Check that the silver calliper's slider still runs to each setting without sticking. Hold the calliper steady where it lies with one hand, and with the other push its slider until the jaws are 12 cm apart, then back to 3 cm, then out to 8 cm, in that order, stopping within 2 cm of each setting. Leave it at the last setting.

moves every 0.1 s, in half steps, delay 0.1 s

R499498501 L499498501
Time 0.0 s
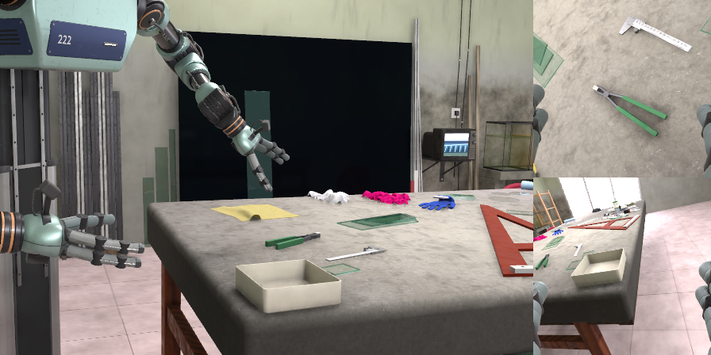C508 R442558490585514550548518414126t500425646i512574647m488574647e334512498 L507554660566573515474541413126t500575645i512426647m488426647e437476715

hold
hold
R499500499
hold
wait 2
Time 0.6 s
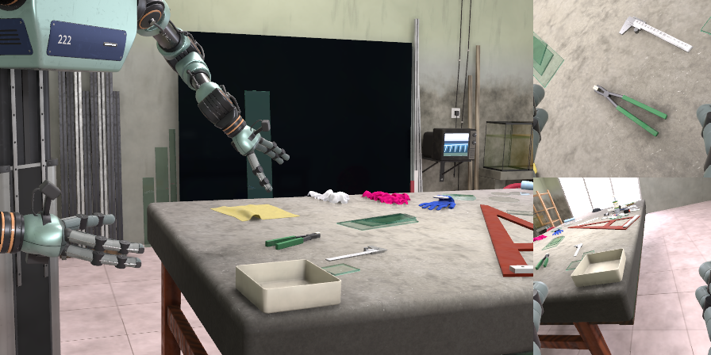C508 R442558490585514550548518414126t500425646i512574647m488574647e334512498 L507554660566573515474541413126t500575645i512426647m488426647e437475716

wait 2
R499498504499500499500t500501500i500499500m500499500 L503498500503502500500t500499500i500501500m500501500
R500500520493494493500t500509500i500491500m500491500 L524488502513510499500t500491500i500509500m500509500
R501504538485490487500t500512500i500488500m500488500 L549476505528520497500t500488500i500512500m500512500
R505506562475484480500t500511500i500489500m500489500 L582464512545530500500t500489500i500511500m500511500
R507506581468478473500t500508499i500490499m500490499 L605456521558536502500t500491500i500511500m500511500
R508504591465476467500t500507500i500489500m500489500 L616456529562538509500t500493500i500511500m500511500
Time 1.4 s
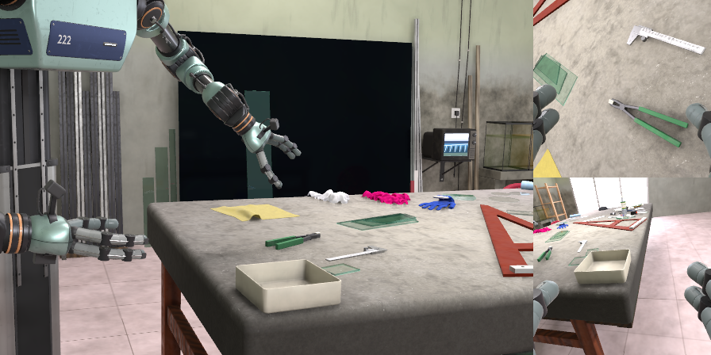C508 R443559497583512554554505416109t500436646i512562647m488562647e334514501 L516550661569570519464556426110t500564646i512437647m488437647e437481713

R508504593463476466500t500506500i500489500m500489500 L616460538565534515500t500494500i500511500m500511500
R506502589463476466500t500506500i500488500m500488500 L609466542561530522500t500494500i500511500m500511500
R505498582465476464500t500507500i500489500m500489500 L603472545556530529500t500494499i500511497m500511497
R505496579466478463500t500507500i500489500m500489500 L597480545551530537500t500493499i500511493m500511493
R507496581466480463500t500508500i500488500m500488500 L594488542545532546500t500492500i500512488m500512488
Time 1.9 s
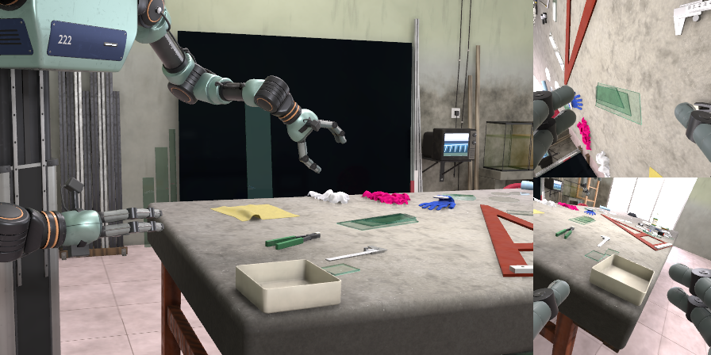C508 R445560520573508567565462434084t500446646i512546647m488546647e338521514 L545540671567566535438575477084t500554646i512453646m488453646e446497701

R507496578466480463500t500509500i500488500m500488500 L586496536536534548500t500491498i500512486m500512486
R509494581465478459500t500509500i500488500m500488500 L580504525529540555500t500491495i500511490m500511490
R509490581465478456500t500509500i500489500m500489500 L569512508519546560500t500491491i500504495m500504495
R509488581464478454500t500509500i500495500m500495500 L559516486509552561500t500490488i500503499m500503499
R509486578464478454500t500512500i500495500m500495500 L547518468500558559500t500489489
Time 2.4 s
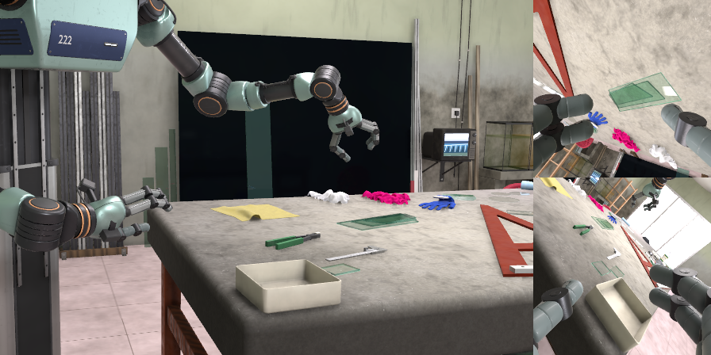C508 R448558542563507578553424464055t500458646i512530647m488530647e344526529 L568541678545581538411539522053t500541641i512470631m488470631e466504680

R509486572466480455500t500512500 L530516448493562555500t500492496i500502499m500502499
R509484569468480453500t500501499i500497499m500497499 L522510434487564549500t500500504i500504499m500504499
R508486559471482459500t500505498i500494498m500494498 L510504425481562541500t500504503i500501500m500501500
R508486548475486463500t500503499i500498499m500498499 L502498425480556534500t500500496
R505488537480490472500t500510498i500495499m500495499 L495496435483546525500t500497494
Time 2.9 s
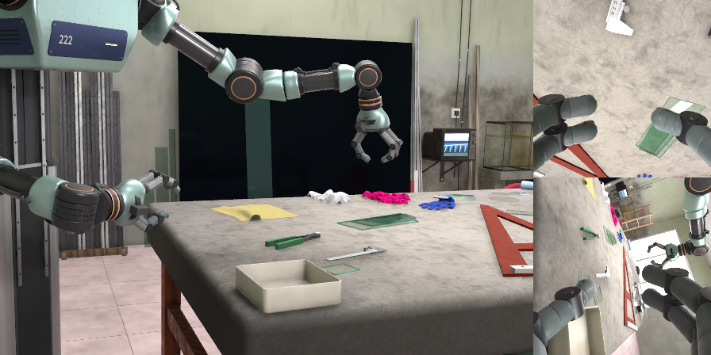C508 R451555560552509585521402498039t500468645i512524646m488524646e352528544 L576546664517598514426503567043t500533635i512473630m488473630e486492659

R504490527486492480500t500513497i500493498m500493498 L493492450487534518500t500496496i500499500m500499500
R501494513493494490500t500501501i500503501m500503501 L493494473493518510500t500500499i500501499m500501499
R500496503499498496500 L494494491497506503500t500498500i500499500m500499500
Ri500506502m500506502
hold
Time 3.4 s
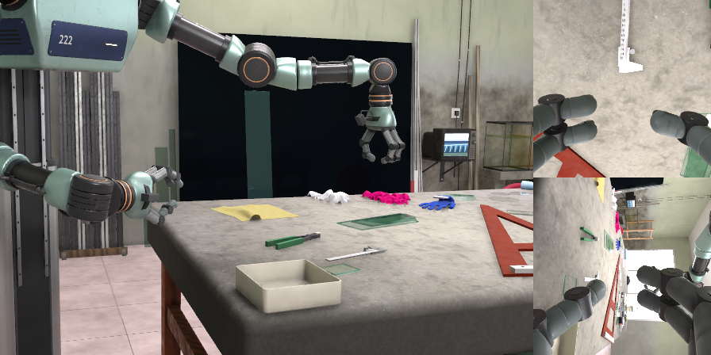C508 R453554566548511587505401509029t500476645i512522646m488522646e355527549 L575545653504600501446501584040t500531630i512473630m488473630e493484652

hold
hold
R496498499 L496496499
hold
R496498499
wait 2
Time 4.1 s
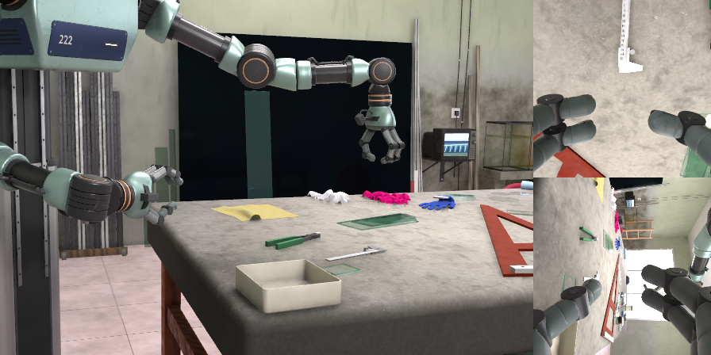C508 R452553566548510587505401509034t500474645i512525647m488525647e355527549 L575545653504600501445501584040t500529630i512472631m488472631e492485652

hold
R497504500 L497502500
R497514500e501516499 L496512499e500514500
R497526500e501532499 L496524499e500530500
R499536499e501544499 L496536499e500542500
R499544499e501544499 L497542500e501540499
R499554499e504544496 L497552500e501540496
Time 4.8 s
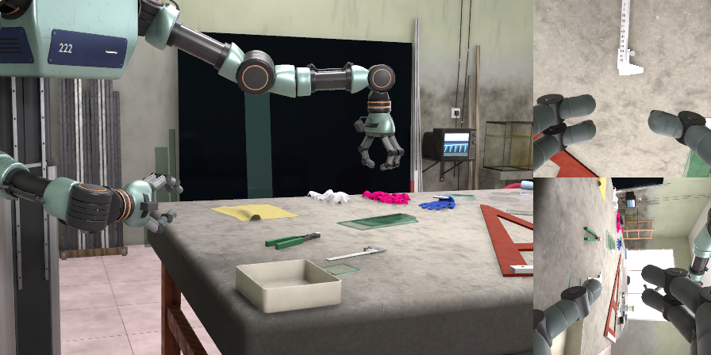C508 R452559566548510587505401509034t500474645i512525647m488525647e355532549 L575551653505600501445501584040t500529630i512472631m488472631e492490652

R496552499e503544497 L496550499e501540496
R497544500e501542499 L497542497e503540497
R497538500e500544500 L496536499e501540499
R499540499e501544499 L497538500e501542499
R499540499e501544499 L497538500e501540499
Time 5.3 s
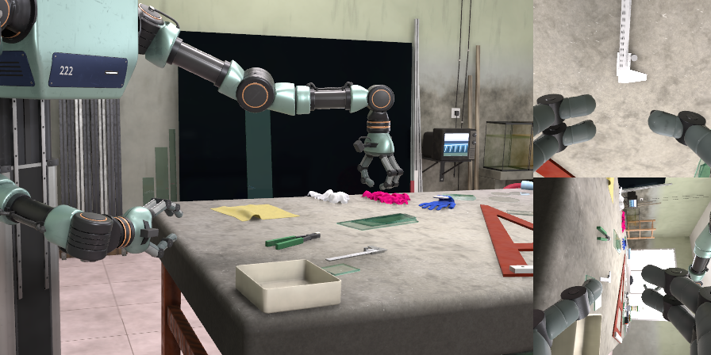C508 R452571566548510587505401509034t500474645i512525647m488525647e355544549 L575563653504600501446501584040t500529630i512472631m488472631e492501652

R499542499e501544499 L497540500e501542499
R497542500e501544499 L496540499e501542499
R497542500e501542499 L496540499e501540499
R497538500e501542499 L497536500e501538499
R499540499e501544499 L497538500e501540499
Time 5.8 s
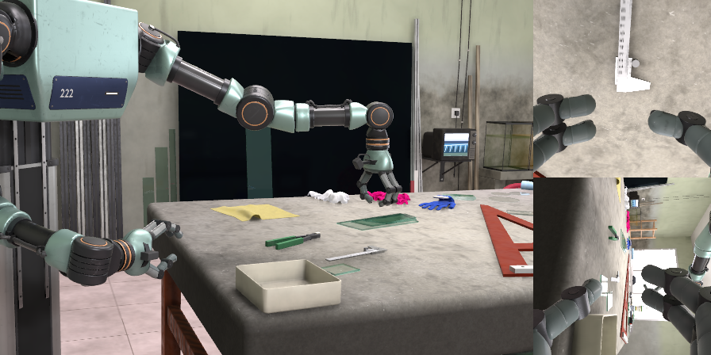C508 R452583566548510587505401509034t500474645i512525647m488525647e355555549 L575574653504600501445501584040t500529630i512472631m488472631e492512652

R499540499e501544499 L497538500e501540499
R499542499e501542499 L496540499e501540499
R497538500e500542500 L497538497e501540499
R497538500e500542500 L499538499e501540499
R497542500e500544500 L497538500e501542499
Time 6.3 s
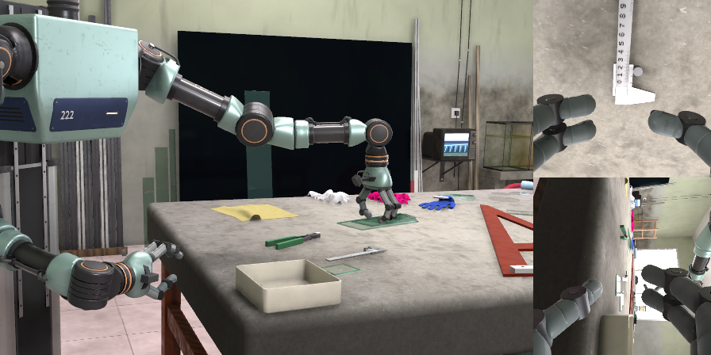C508 R452593566548510587505401509034t500474645i512525647m488525647e355566549 L575585653504600501445501584040t500529630i512472631m488472631e492523652

R499538499e501542499 L497536500e501540499
R499532499e500542500 L497530500e500540500
R499522499e499536501 L497520500e501534501
R497510500 L497508500
hold
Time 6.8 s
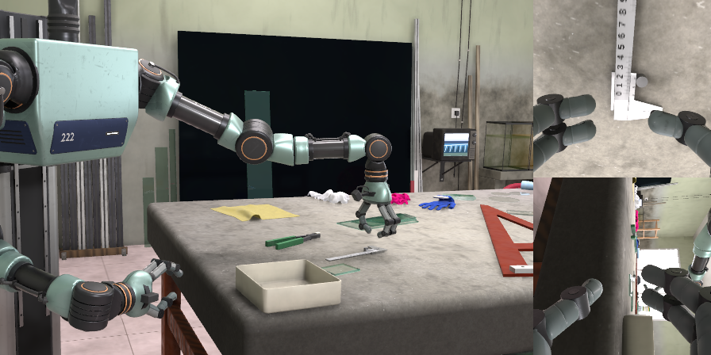C508 R452603566548510587505401509034t500474645i512525647m488525647e355576549 L575594654504600501445501584040t500529630i512472631m488472631e492534652

hold
L496498499
hold
Lt500498500i500502500m500502500
L497512500t500498499i500502499m500502499
L497530500t500499500i500502500m500502500
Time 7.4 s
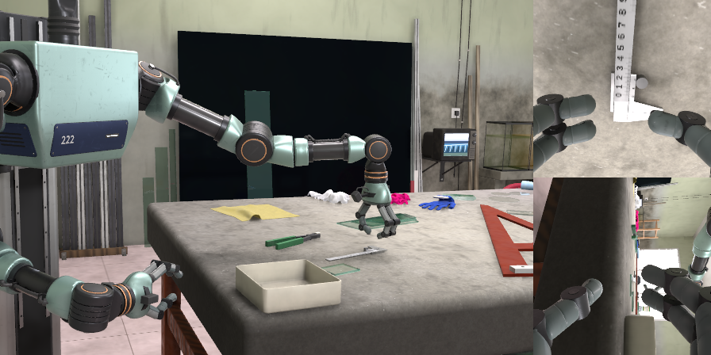C508 R452603566548510587505401509034t500474645i512525647m488525647e355577549 L575595654504600501445501584039t500529630i512472631m488472631e492534653

L497542500500498500500t500498499i500502499m500502499
L499542499t500499500i500501500m500501500
L499538499t500498499i500502499m500502499
L497528500t500500501i500500501m500500501
L497514500
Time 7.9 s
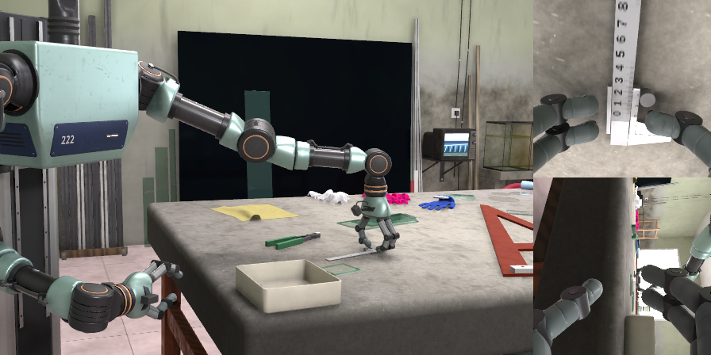C508 R452603566548510587505401509034t500474645i512525647m488525647e355577549 L575605654504600501445501583035t500526629i512475630m488475630e494531650

hold
hold
hold
Lt500496500i500504501m500505500
L496500499
Li500504501m500505500
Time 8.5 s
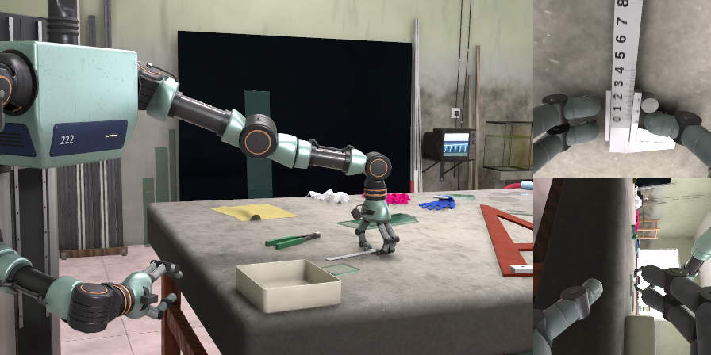C508 R452603566548510587505401509034t500474645i512525647m488525647e355577549 L575606654505600501445501583033t500526629i512476630m488475631e495529649

Lt500497500i500505500m500505500
Li500505500m500505500
Lt500503500m500505500
Lt500501500i500499500m500501499
Lt500499499i500501500m500501499
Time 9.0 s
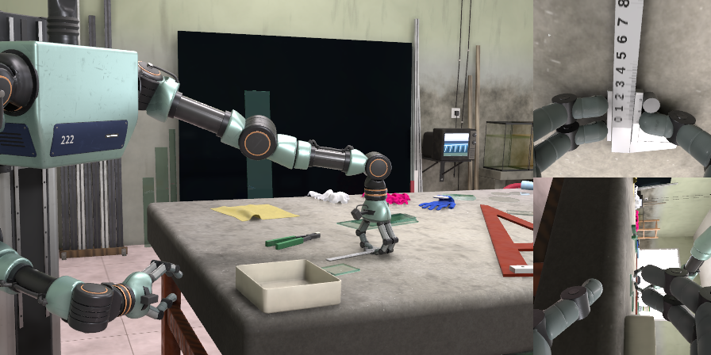C508 R452603566548510587505401509034t500474645i512525647m488525647e355577549 L575606653505600501445501583023t500522629i512482630m488482631e495530649

L493500501t500495498i500501499m500501498
L482500498500506500500t500495498i500502499m500503498
L468500493499510501500t500495498i500504499m500504498
L452500486500514503500
L438498480499518504500t500496499m500504499
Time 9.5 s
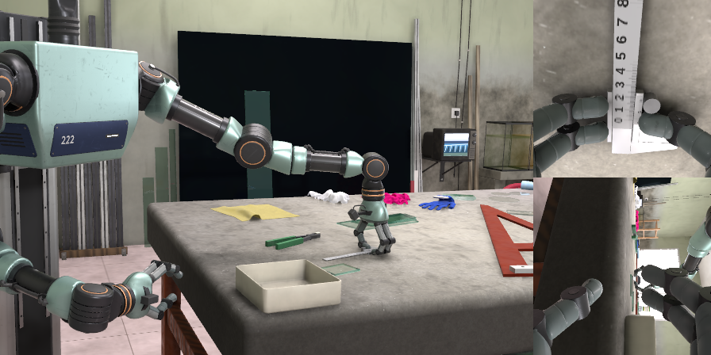C508 R452603566548510587505401509034t500474645i512525647m488525647e355577549 L572606653504600501448501585022t500521628i512482629m488482630e491538652

L427500477499518504500
L425500478499516504500m500504499
L431500478499512504500
L438500480499510504500
L448500484500506503500
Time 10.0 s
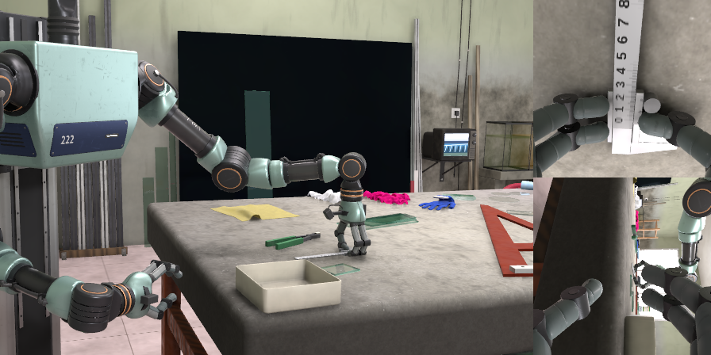C508 R452603566548510587505401509034t500474645i512525647m488525647e355577549 L556606648502600500460501592021t500521629i512482630m488483630e477553662

L456500487500504503500
L470500490
hold
hold
hold
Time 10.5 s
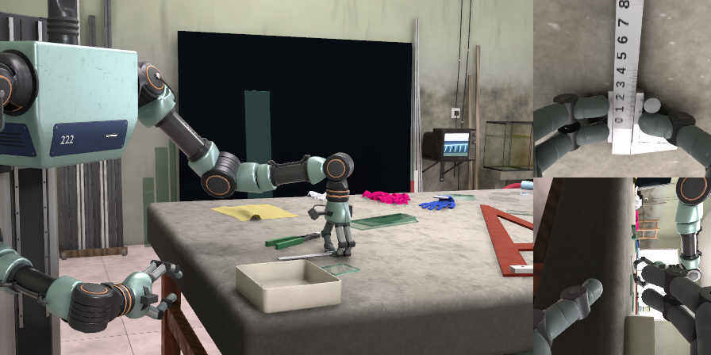C508 R452603566548510587505401509034t500474645i512525647m488525647e355577549 L547606645501600500463500593021t500521629i512483630m488483630e471557666

hold
hold
R499500499e503490497 Le499494496
Re504484496 L497502500e497488494
Re506478494 Le496482493
Re506478494 Le496482493
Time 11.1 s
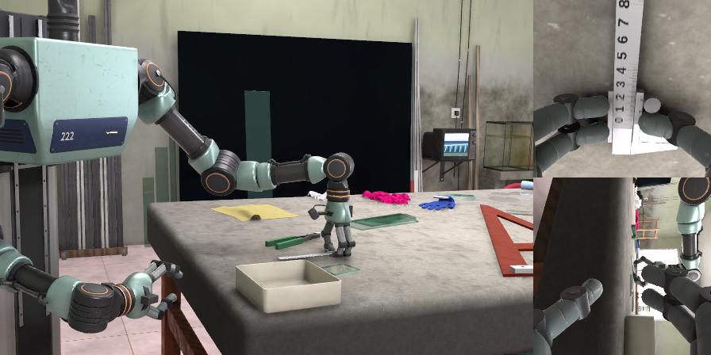C508 R452603566548510587505401509034t500474645i512525647m488525647e355575549 L547606645500600500463500593021t500521629i512483630m488483630e471556665

Re507474493 Le496478490
Re509470492 Le496474490
R497500500e510466490 Le494470489
Re513464490 Le496468487
Re514462489 Le497466486
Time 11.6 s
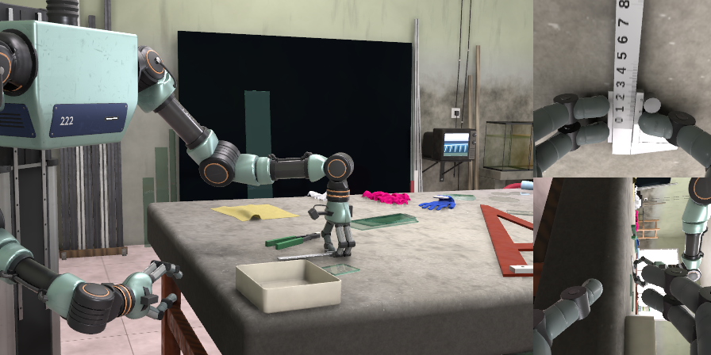C508 R452603566548510587505401509034t500474645i512525647m488525647e357568547 L547606645500600500463500593021t500521629i512483630m488483630e470549663

Re516462487 Le497464486
Re517460489 Le499464484
Re518460487 Le500462483
Re521462487 Le502462484
Re521462487 Le503462483
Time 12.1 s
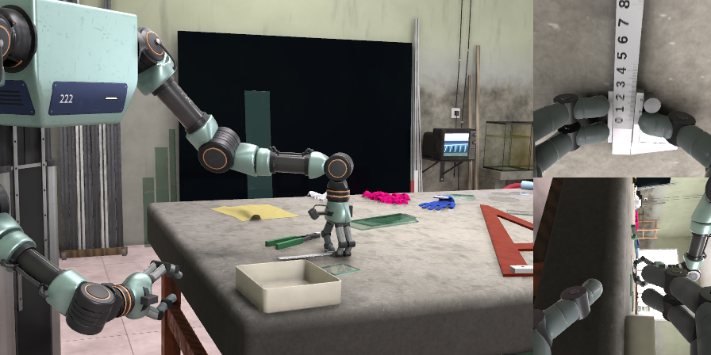C508 R452603566548510587505401509034t500474645i512525647m488525647e361558544 L547606645500600500463500593021t500521629i512483630m488483630e470540660

Re523462486 Le503460483
Re526460486 Le504458482
Re527460485 Lt500495499i500504499m500503500e507456482
Re528460483 Le509454480
Re531458483 Le513452479
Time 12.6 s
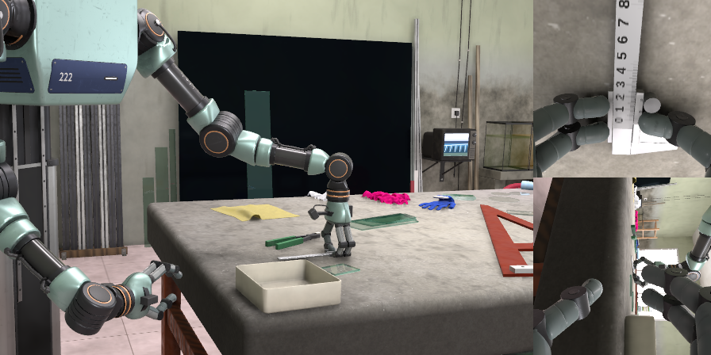C508 R452603566548510587505400509034t500474645i512525647m488525647e367548540 L547606645500600500463500593021t500521629i512483630m488483630e471529656

Re534458480 Le514450477
Re534460480 Le516452479
Re530466485 L497500500e514458480
R500498500e524474487 Le513466485
Re518482490 Le511474486
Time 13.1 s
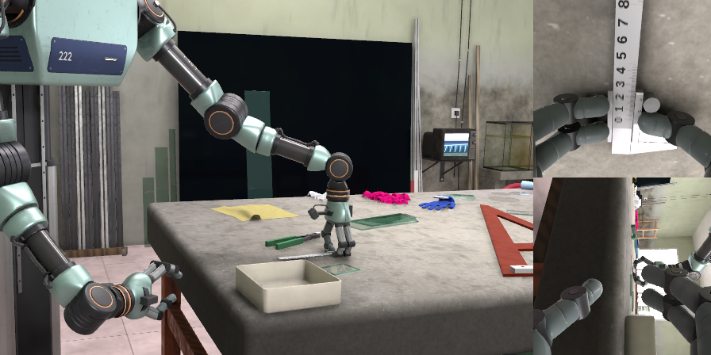C508 R452603566548510587505401509034t500474645i512525647m488525647e375538536 L547606645500600500463500593021t500521629i512482630m488483630e474517651

Re513486493 Le510480490
hold
R497498500
hold
hold
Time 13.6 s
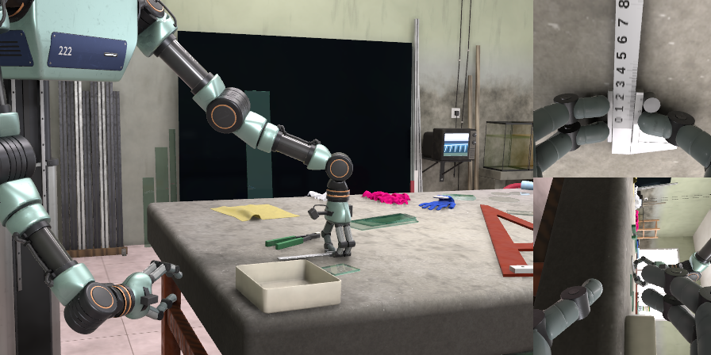C508 R452603566548510587505401509034t500474645i512525647m488525647e378535534 L547606645500600500463500593021t500521629i512483630m488483630e476513650

hold
Rt500501500 L480500494500502500500
Rt500504499i500497499m500497499 L463500488
Rt500503500i500497500m500497500 L441502483
Rt500504499i500497499m500496499 L431500478i500505497
Rt500509497i500493498m500493498 L420500473
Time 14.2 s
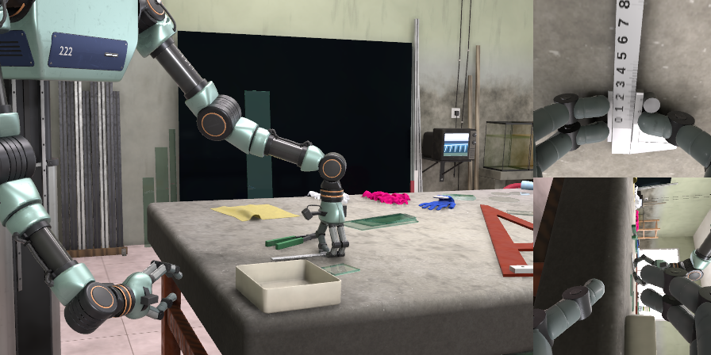C508 R452603566548510587505401509029t500476645i512523646m488523646e378535534 L542606644501600500464500593021t500521629i512483630m488483630e468519654

Rt500501500i500499500m500499500 L418502471500496500500
Rt500505499i500496499m500496499 L414502470500494500500
Rt500498501i500501501m500501501 L415502468500492503500
Rt500497501i500501501m500502501 L415502465500488503500
R501498501i500502501 L415502463499486501500
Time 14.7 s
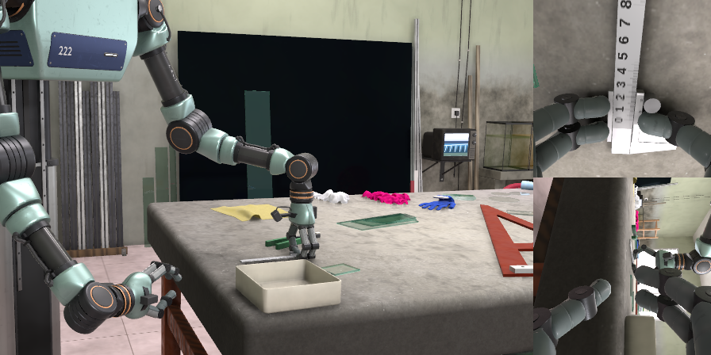C508 R452603566548510587505401509020t500482644i512519645m488518645e378535534 L522606637501600500460500592021t500521629i512483630m488483630e448528660

R508500511t500497501 L415502463499484501500
R515502521 L418502460499480501500
R522502528 L421502454500478500500
R525502528 L428502450500476500500
R524502530 L438502446500476503500
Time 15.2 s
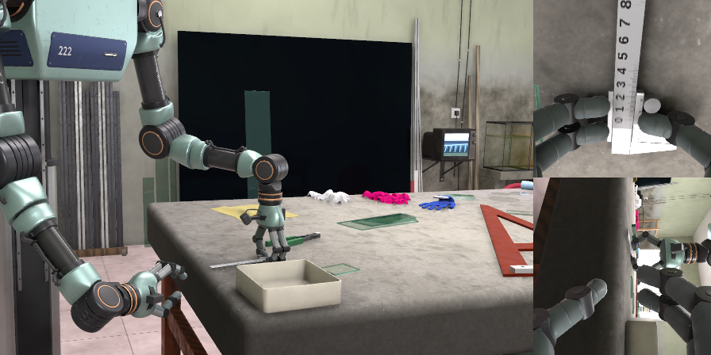C508 R455603570548510587505401509026t500478645i512520646m488521646e381534535 L502606627501600500447501585021t500521629i512483630m488483630e430533659

R525502528 L451502442500476503500
R524504530 L468502442500480500500
R524504527 L482502448500484500500
R520504526e542486497 L495500458499488501500
R518502521e540486495 L503500466499492501500
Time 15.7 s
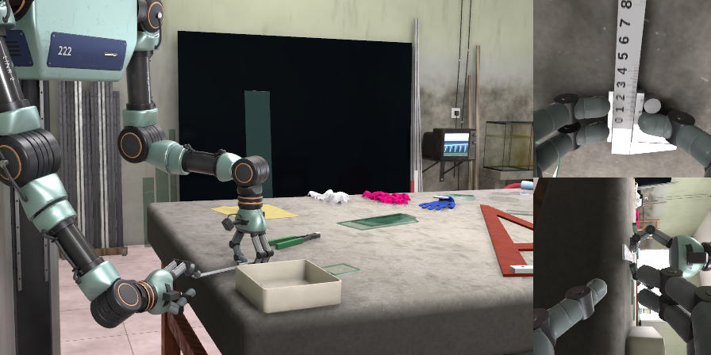C508 R461605577548510587505401509026t500478645i512521646m488521646e390532536 L492606614501600500432500574021t500521629i512483629m488483630e421535648

R510500513e524490496 L503502480
hold
hold
hold
R500500503t500504500i500496500m500495500 L501502496
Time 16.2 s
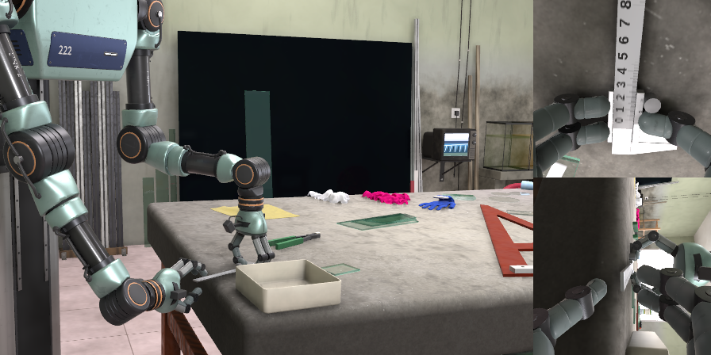C508 R464605580548510587505401509026t500478645i512521646m488521646e396530535 L492606610500600500430500571021t500521629i512483629m488483630e421535644

R503500506
Rt500504500i500496500 L504502496
Rt500504500i500496500m500495500 L504502496
Rt500504500i500496500m500495500
Rt500504500i500496500
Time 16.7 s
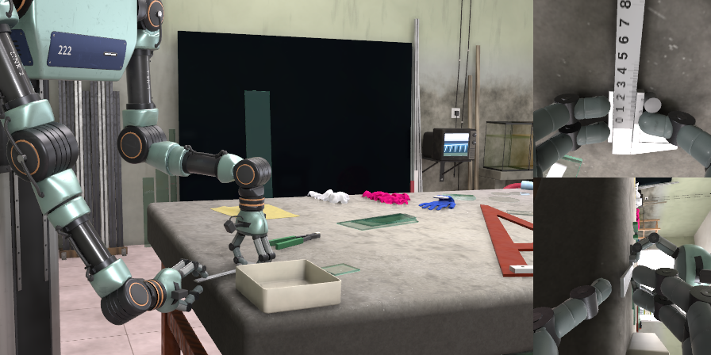C508 R464605581548510587505401509017t500482645i512516646m488516646e398530535 L493606609500600500430500571021t500521629i512483629m488483630e422535643

Rt500504500i500496500m500495500
Rt500504500i500496500m500495500
Rt500504500i500496500m500495500
Rt500504500i500496500m500495500
Rt500504500i500496500m500495500
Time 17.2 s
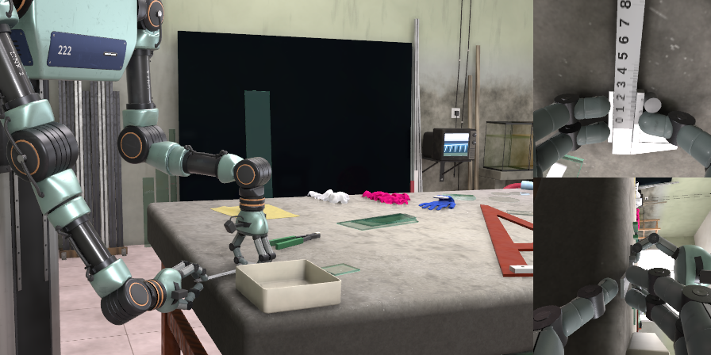C508 R464605581548510587505401509005t500488645i512511646m488509647e398530535 L493606609500600500430500571021t500521629i512483629m488483630e422535643

Rt500504500i500495500
Rt500499500i500495500m500500499
Rt500505498i500497499m500495498
R500498503t500510495i500493496m500491496 Lt500495498i500504499m500502501
Rt500511495
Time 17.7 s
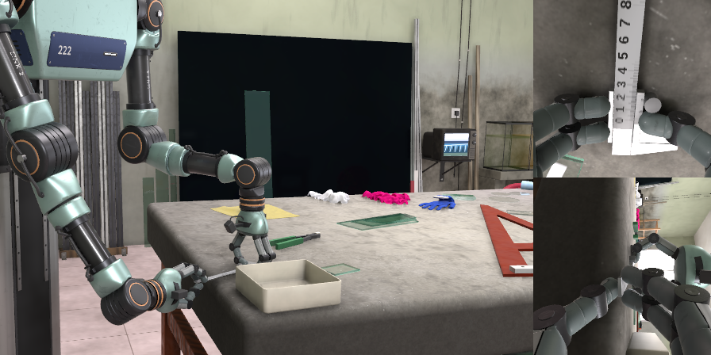C508 R464605581548510587505401509000t500490645i512507647m488506646e398530535 L493606609500600500430500571021t500521629i512483629m488483630e422535643

R500500503m500493497
Rt500510496i500493497
Rm500493497
Rt500510495i500492496
Rt500511495i500491496 L493502493
Rm500492497 L480502480
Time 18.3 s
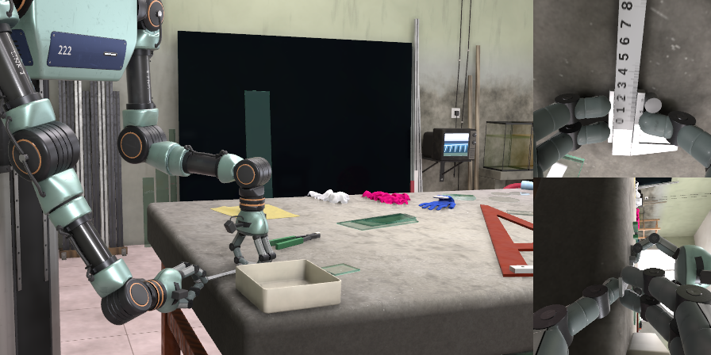C508 R465605581548510587505401509000t500492645i512507646m488505646e399529534 L493606609500600500430500571021t500522629i512483630m488483630e422535643

L468502467
L458502460
Ri500490496 L455502457
Rt500512494 L455502457
Rm500491496 L456502459494500503500
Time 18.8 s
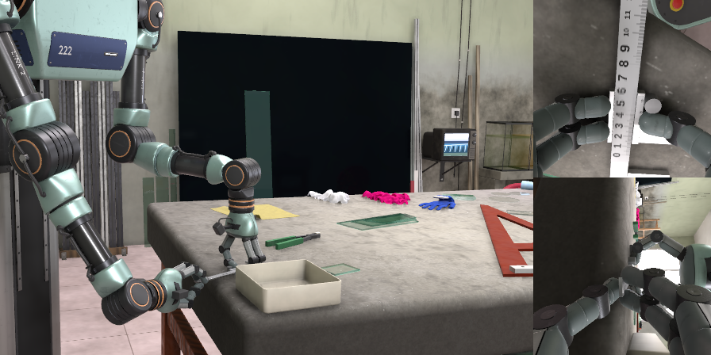C508 R465605581548510587505401509000t500492645i512507646m488505646e399529534 L486606602500600500430500571021t500522629i512483630m488483631e415535636

Ri500489495 L456502459486500508500
Rt500513494 L459502462480498511500
Rt500514493i500488494 L459502462479498513500
Rm500490495 L463502466480500511500
L470502473484500510500
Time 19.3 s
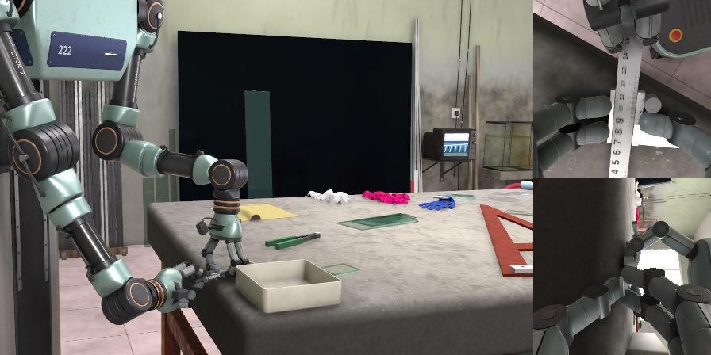C508 R465605581548510587505401509000t500493645i512508646m488505646e399529534 L476606592495599489430504571021t500522629i512484630m488483630e409534633

L480502480490500507500
hold
hold
hold
L508504509506498497500
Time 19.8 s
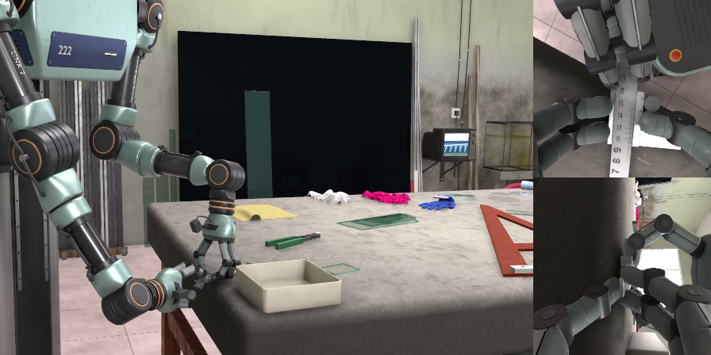C508 R465605581548510587505401509000t500493645i512508646m488505646e399529534 L472606588490598482430506571021t500522629i512485630m488483630e407534633

L521504521513498493500
L534504534518500490500
L538504538520500489500
L542504543518500490500
L542504543517500492500
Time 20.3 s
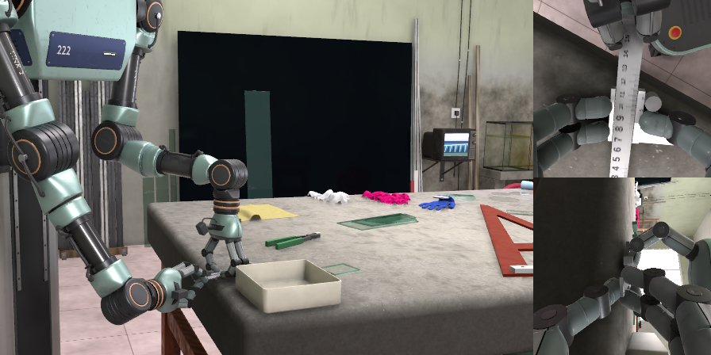C508 R465605581548510587505400509000t500493645i512508646m488505646e399529534 L478606594497600494430502571021t500522629i512484629m488483631e409534632

L542504543511500494500t500494497i500502500
L538504538t500496498i500500501m500501500
L531504534
Ri500487494m500491496 L524504527
L513502516
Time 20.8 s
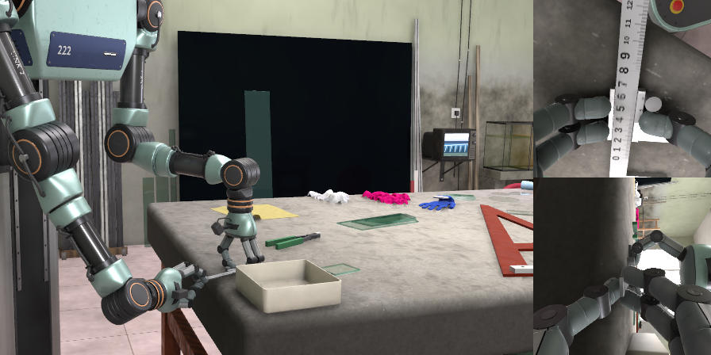C508 R465605581548510587505401509000t500493645i512508646m488505646e399529534 L487606602500600499430500571021t500522629i512484628m488483631e416535637

L506502509
hold
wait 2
L492504494
L480504483
L469502472
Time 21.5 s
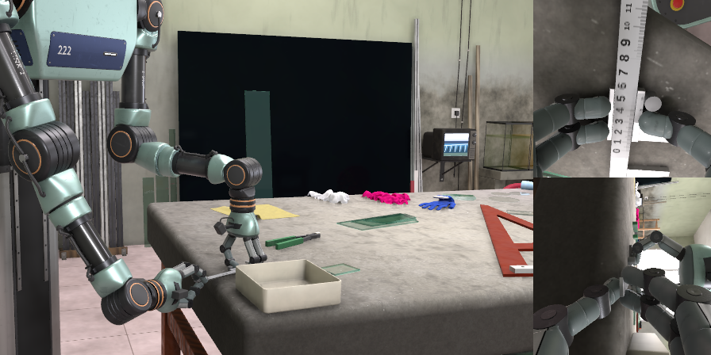C508 R465605581548510587505401509000t500493645i512508646m488505646e399529534 L487606603500600500430500571021t500521629i512484629m488483631e417535638

L463502466
L463502466496500504500t500495498m500503500
L468502470490500507500
L475502477489500506500t500494498i500502500m500504499
L480502483490500504500
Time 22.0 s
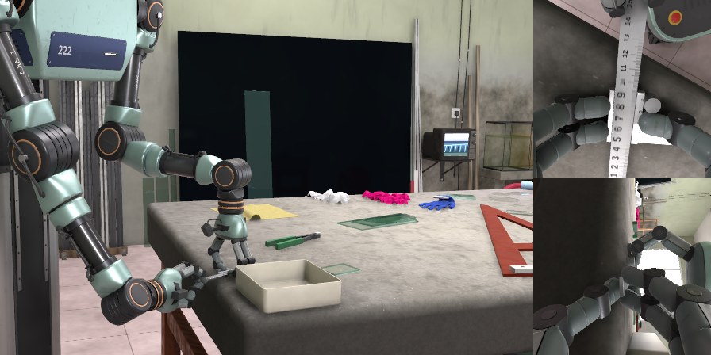C508 R465605581548510587505401509000t500493645i512508646m488505646e398530534 L480606596499600497430501571021t500521629i512483629m488482631e411534632

L486502489
L492502494497498503500
hold
hold
Rt500510495i500490495m500493497
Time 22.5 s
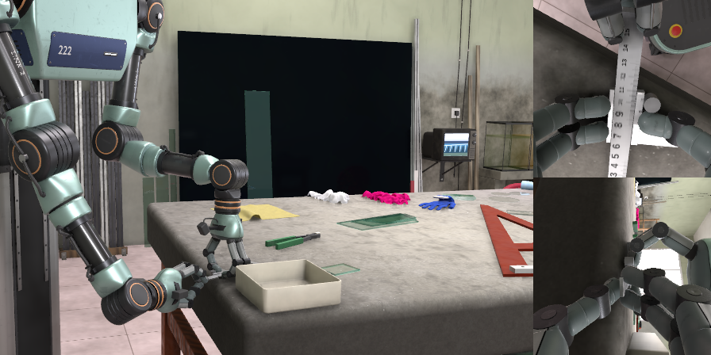C508 R465605581548510587505401509000t500493645i512508646m488505646e398530534 L478606594497600492430503571021t500521629i512483630m488482630e409534632

R497498500t500503498i500497498m500498499
Rt500499500i500501500m500501500
R497500500t500498500i500502500m500502500
Rt500497500i500503500m500503500
R497498497t500496500i500504500m500504500 L497502500
R490498490t500488501i500512500m500514500 L493502513503502500500
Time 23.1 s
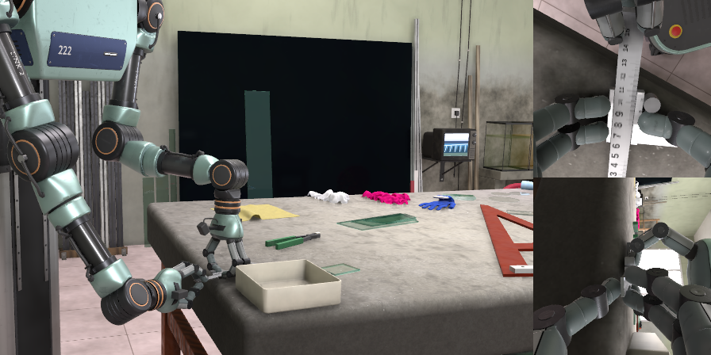C508 R465605581548510587505401509002t500491645i512511647m488508646e398530535 L478606594497600492430503571021t500521629i512483630m488482630e409534632

R482496479t500482501i500517500m500523500 L488502528506506497500
R475494472m500517500 L490504547511510494500
R473494470i500509500 L497504559511514494500
R473494470m500502500 L512504569510520496500
R476494470 L528504574504522499500
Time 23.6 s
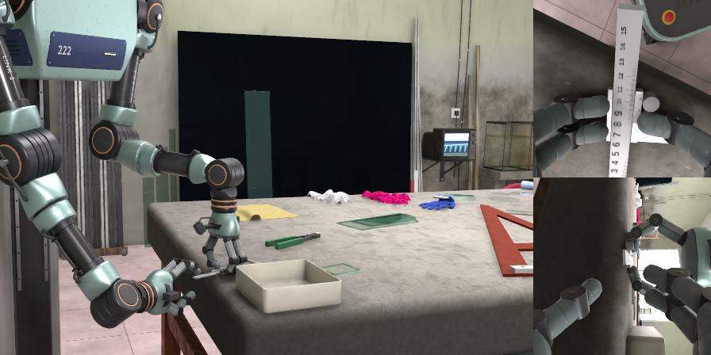C508 R460605575548511587505401509038t500472646i512527647m488528646e389533536 L477606601499600498435501576021t500520629i512483630m488482631e406534636

R478496472 L541502570501522499500
R478496472 L550502565500522500500
R480496477 L559502560501520501500
R483498480 L563502556501518501500
R492498489 L566502550500516500500
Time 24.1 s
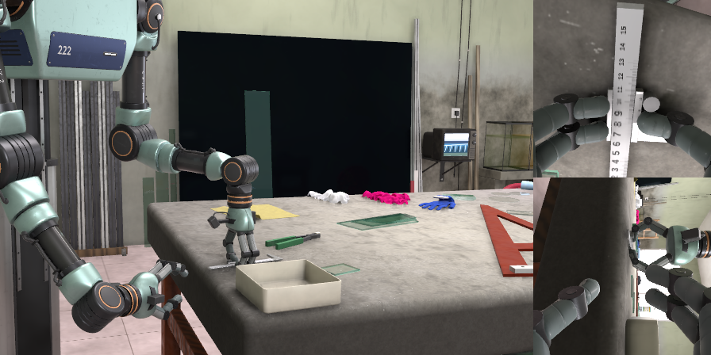C508 R454604568548511587505401509039t500471646i512528647m488528646e381534534 L487606617500600500450500587021t500520629i512483629m488482631e417534652

R497498497 L568502546500514500500
L572502542501512499500
L573502540501510499500
L575502536500508500500
L573502534500506500500
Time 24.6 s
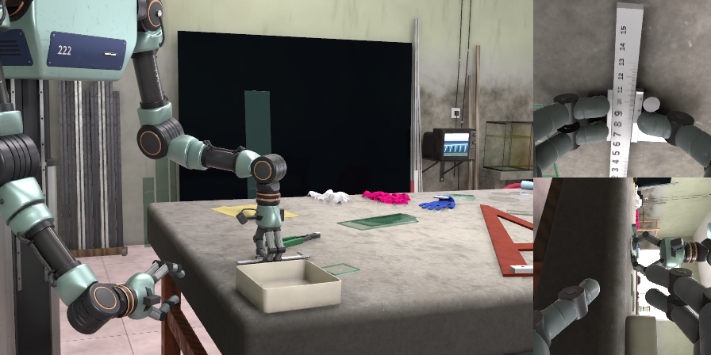C508 R453604567548510587505401509039t500471646i512528647m488528646e380534534 L504606628500600500461500592021t500520629i512483629m488482631e433532659

L576502532
L578502530
L576502526
L576502523501496499500
L578502522501494499500
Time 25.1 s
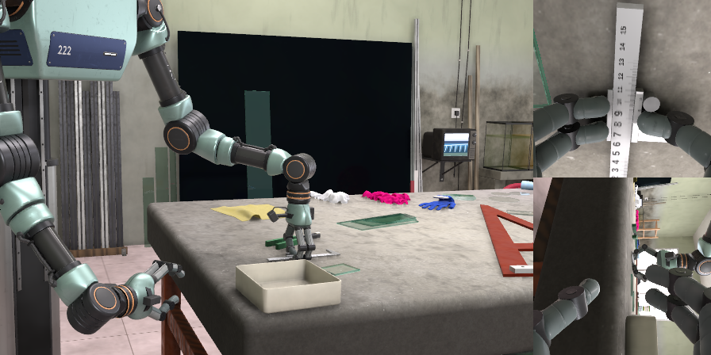C508 R453604567548510587505401509039t500471646i512528647m488528646e380534534 L523606635500600500463500593021t500520629i512483629m488482630e450528658

L580500522501492499500
L576500517500490494500
L571500515501486490500
L562500512504486487500
L557500509504486487500
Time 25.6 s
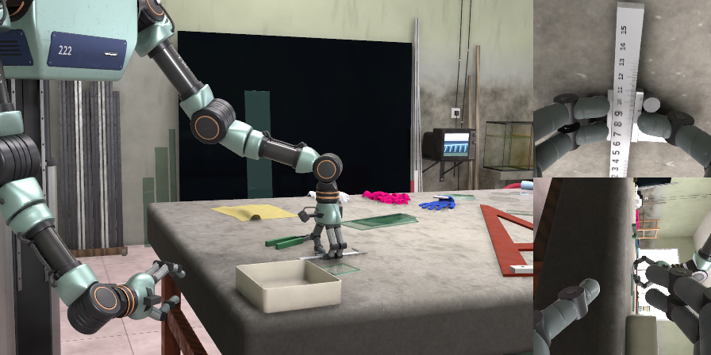C508 R453604567548510587505401509039t500471646i512528647m488528646e380534534 L543606639503600500456501590021t500520629i512483629m488482631e467520651

L549500507503488489500
L545500506501488490500
L538500505503488492500
L528500503501490493500
Lt500496498m500505497
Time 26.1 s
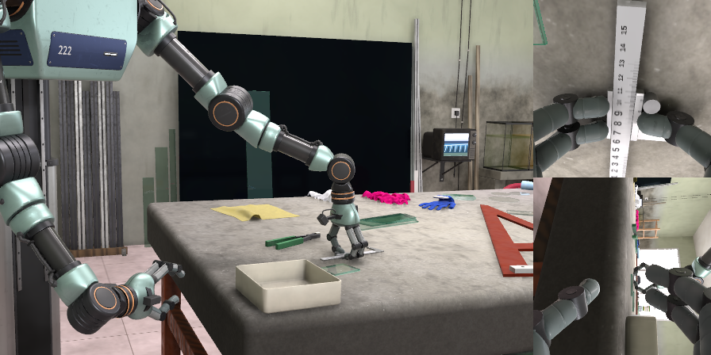C508 R453604567548510587505401509039t500471646i512528647m488528646e380534534 L555606641511599503446503584021t500520628i512483629m488482631e479511644

L504500501
L500500500501500499500
hold
hold
L499498501t500496499m500503499
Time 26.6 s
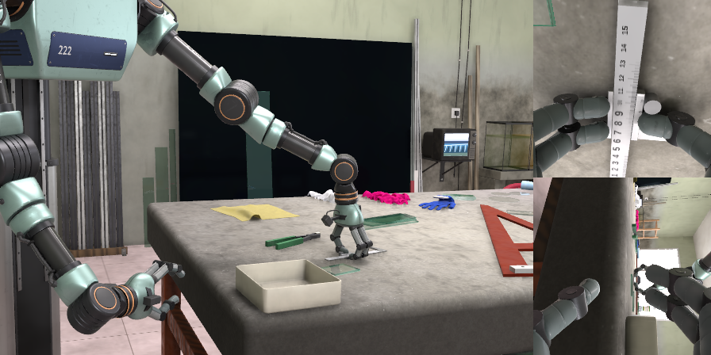C508 R453604567548510587505401509039t500471646i512528647m488528646e380534534 L557606641513599504445504583021t500521628i512483629m488483630e481508643

L499496501t500499500i500501501m500501500
L499494501t500501500i500499500m500499500
L499490501t500502500i500498500m500498500
L499476501t500503500i500496500m500496500
L499460501500500497500t500505500i500495500m500495500
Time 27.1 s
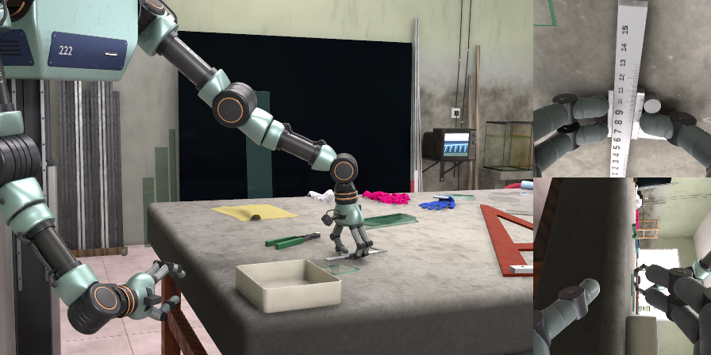C508 R453604567548510587505401509039t500471646i512528647m488528646e380534534 L557606641513599504445504583023t500522629i512482630m488482631e480510644

L496452501500500492500t500511502i500488501m500487501
L492452500500500486500i500488502m500488501
L487450498500500483500
L487442498500500480500
L486436500500500477500
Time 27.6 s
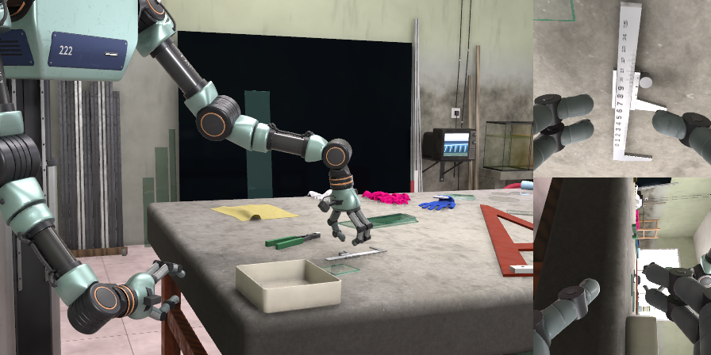C508 R453604567548510587505401509039t500471646i512528647m488528646e380534534 L556595641521598504445508583047t500533630i512469631m488469632e468519653

L486434500499500476500
L486436500500500477500
L489446497500500480500
L490460499500500486500
L494478500500500492500
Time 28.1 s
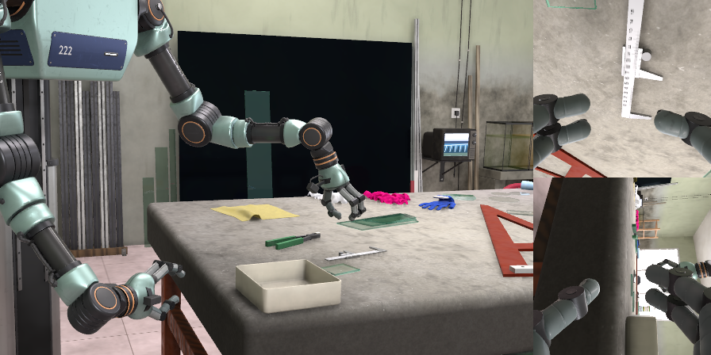C508 R453604567548510587505401509039t500471646i512528647m488528646e380534534 L554579641540592504448519583049t500534631i512468632m488468632e455523665

L497490500
hold
hold
hold
hold
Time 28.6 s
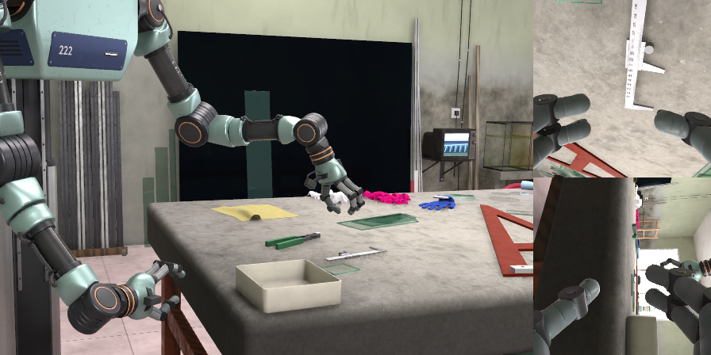C508 R453604567548510587505401509039t500471646i512528647m488528646e380534534 L553576641543590504449521583049t500534631i512468632m488468632e454523667

hold
hold
hold
hold
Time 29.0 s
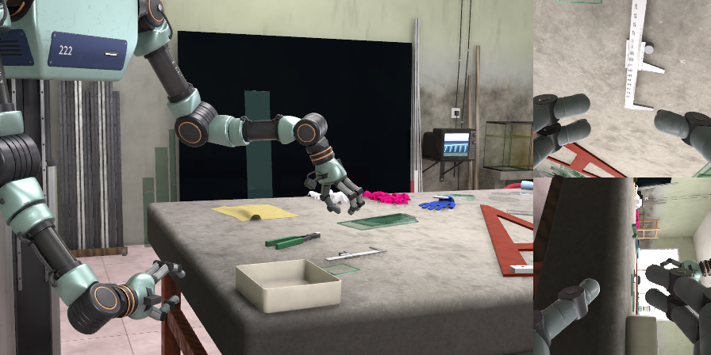C508 R453604567548510587505401509039t500471646i512528647m488528646e380534534 L553576641543590504449521583049t500534631i512468632m488468632e454523667

hold
hold
hold
hold
hold
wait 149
done
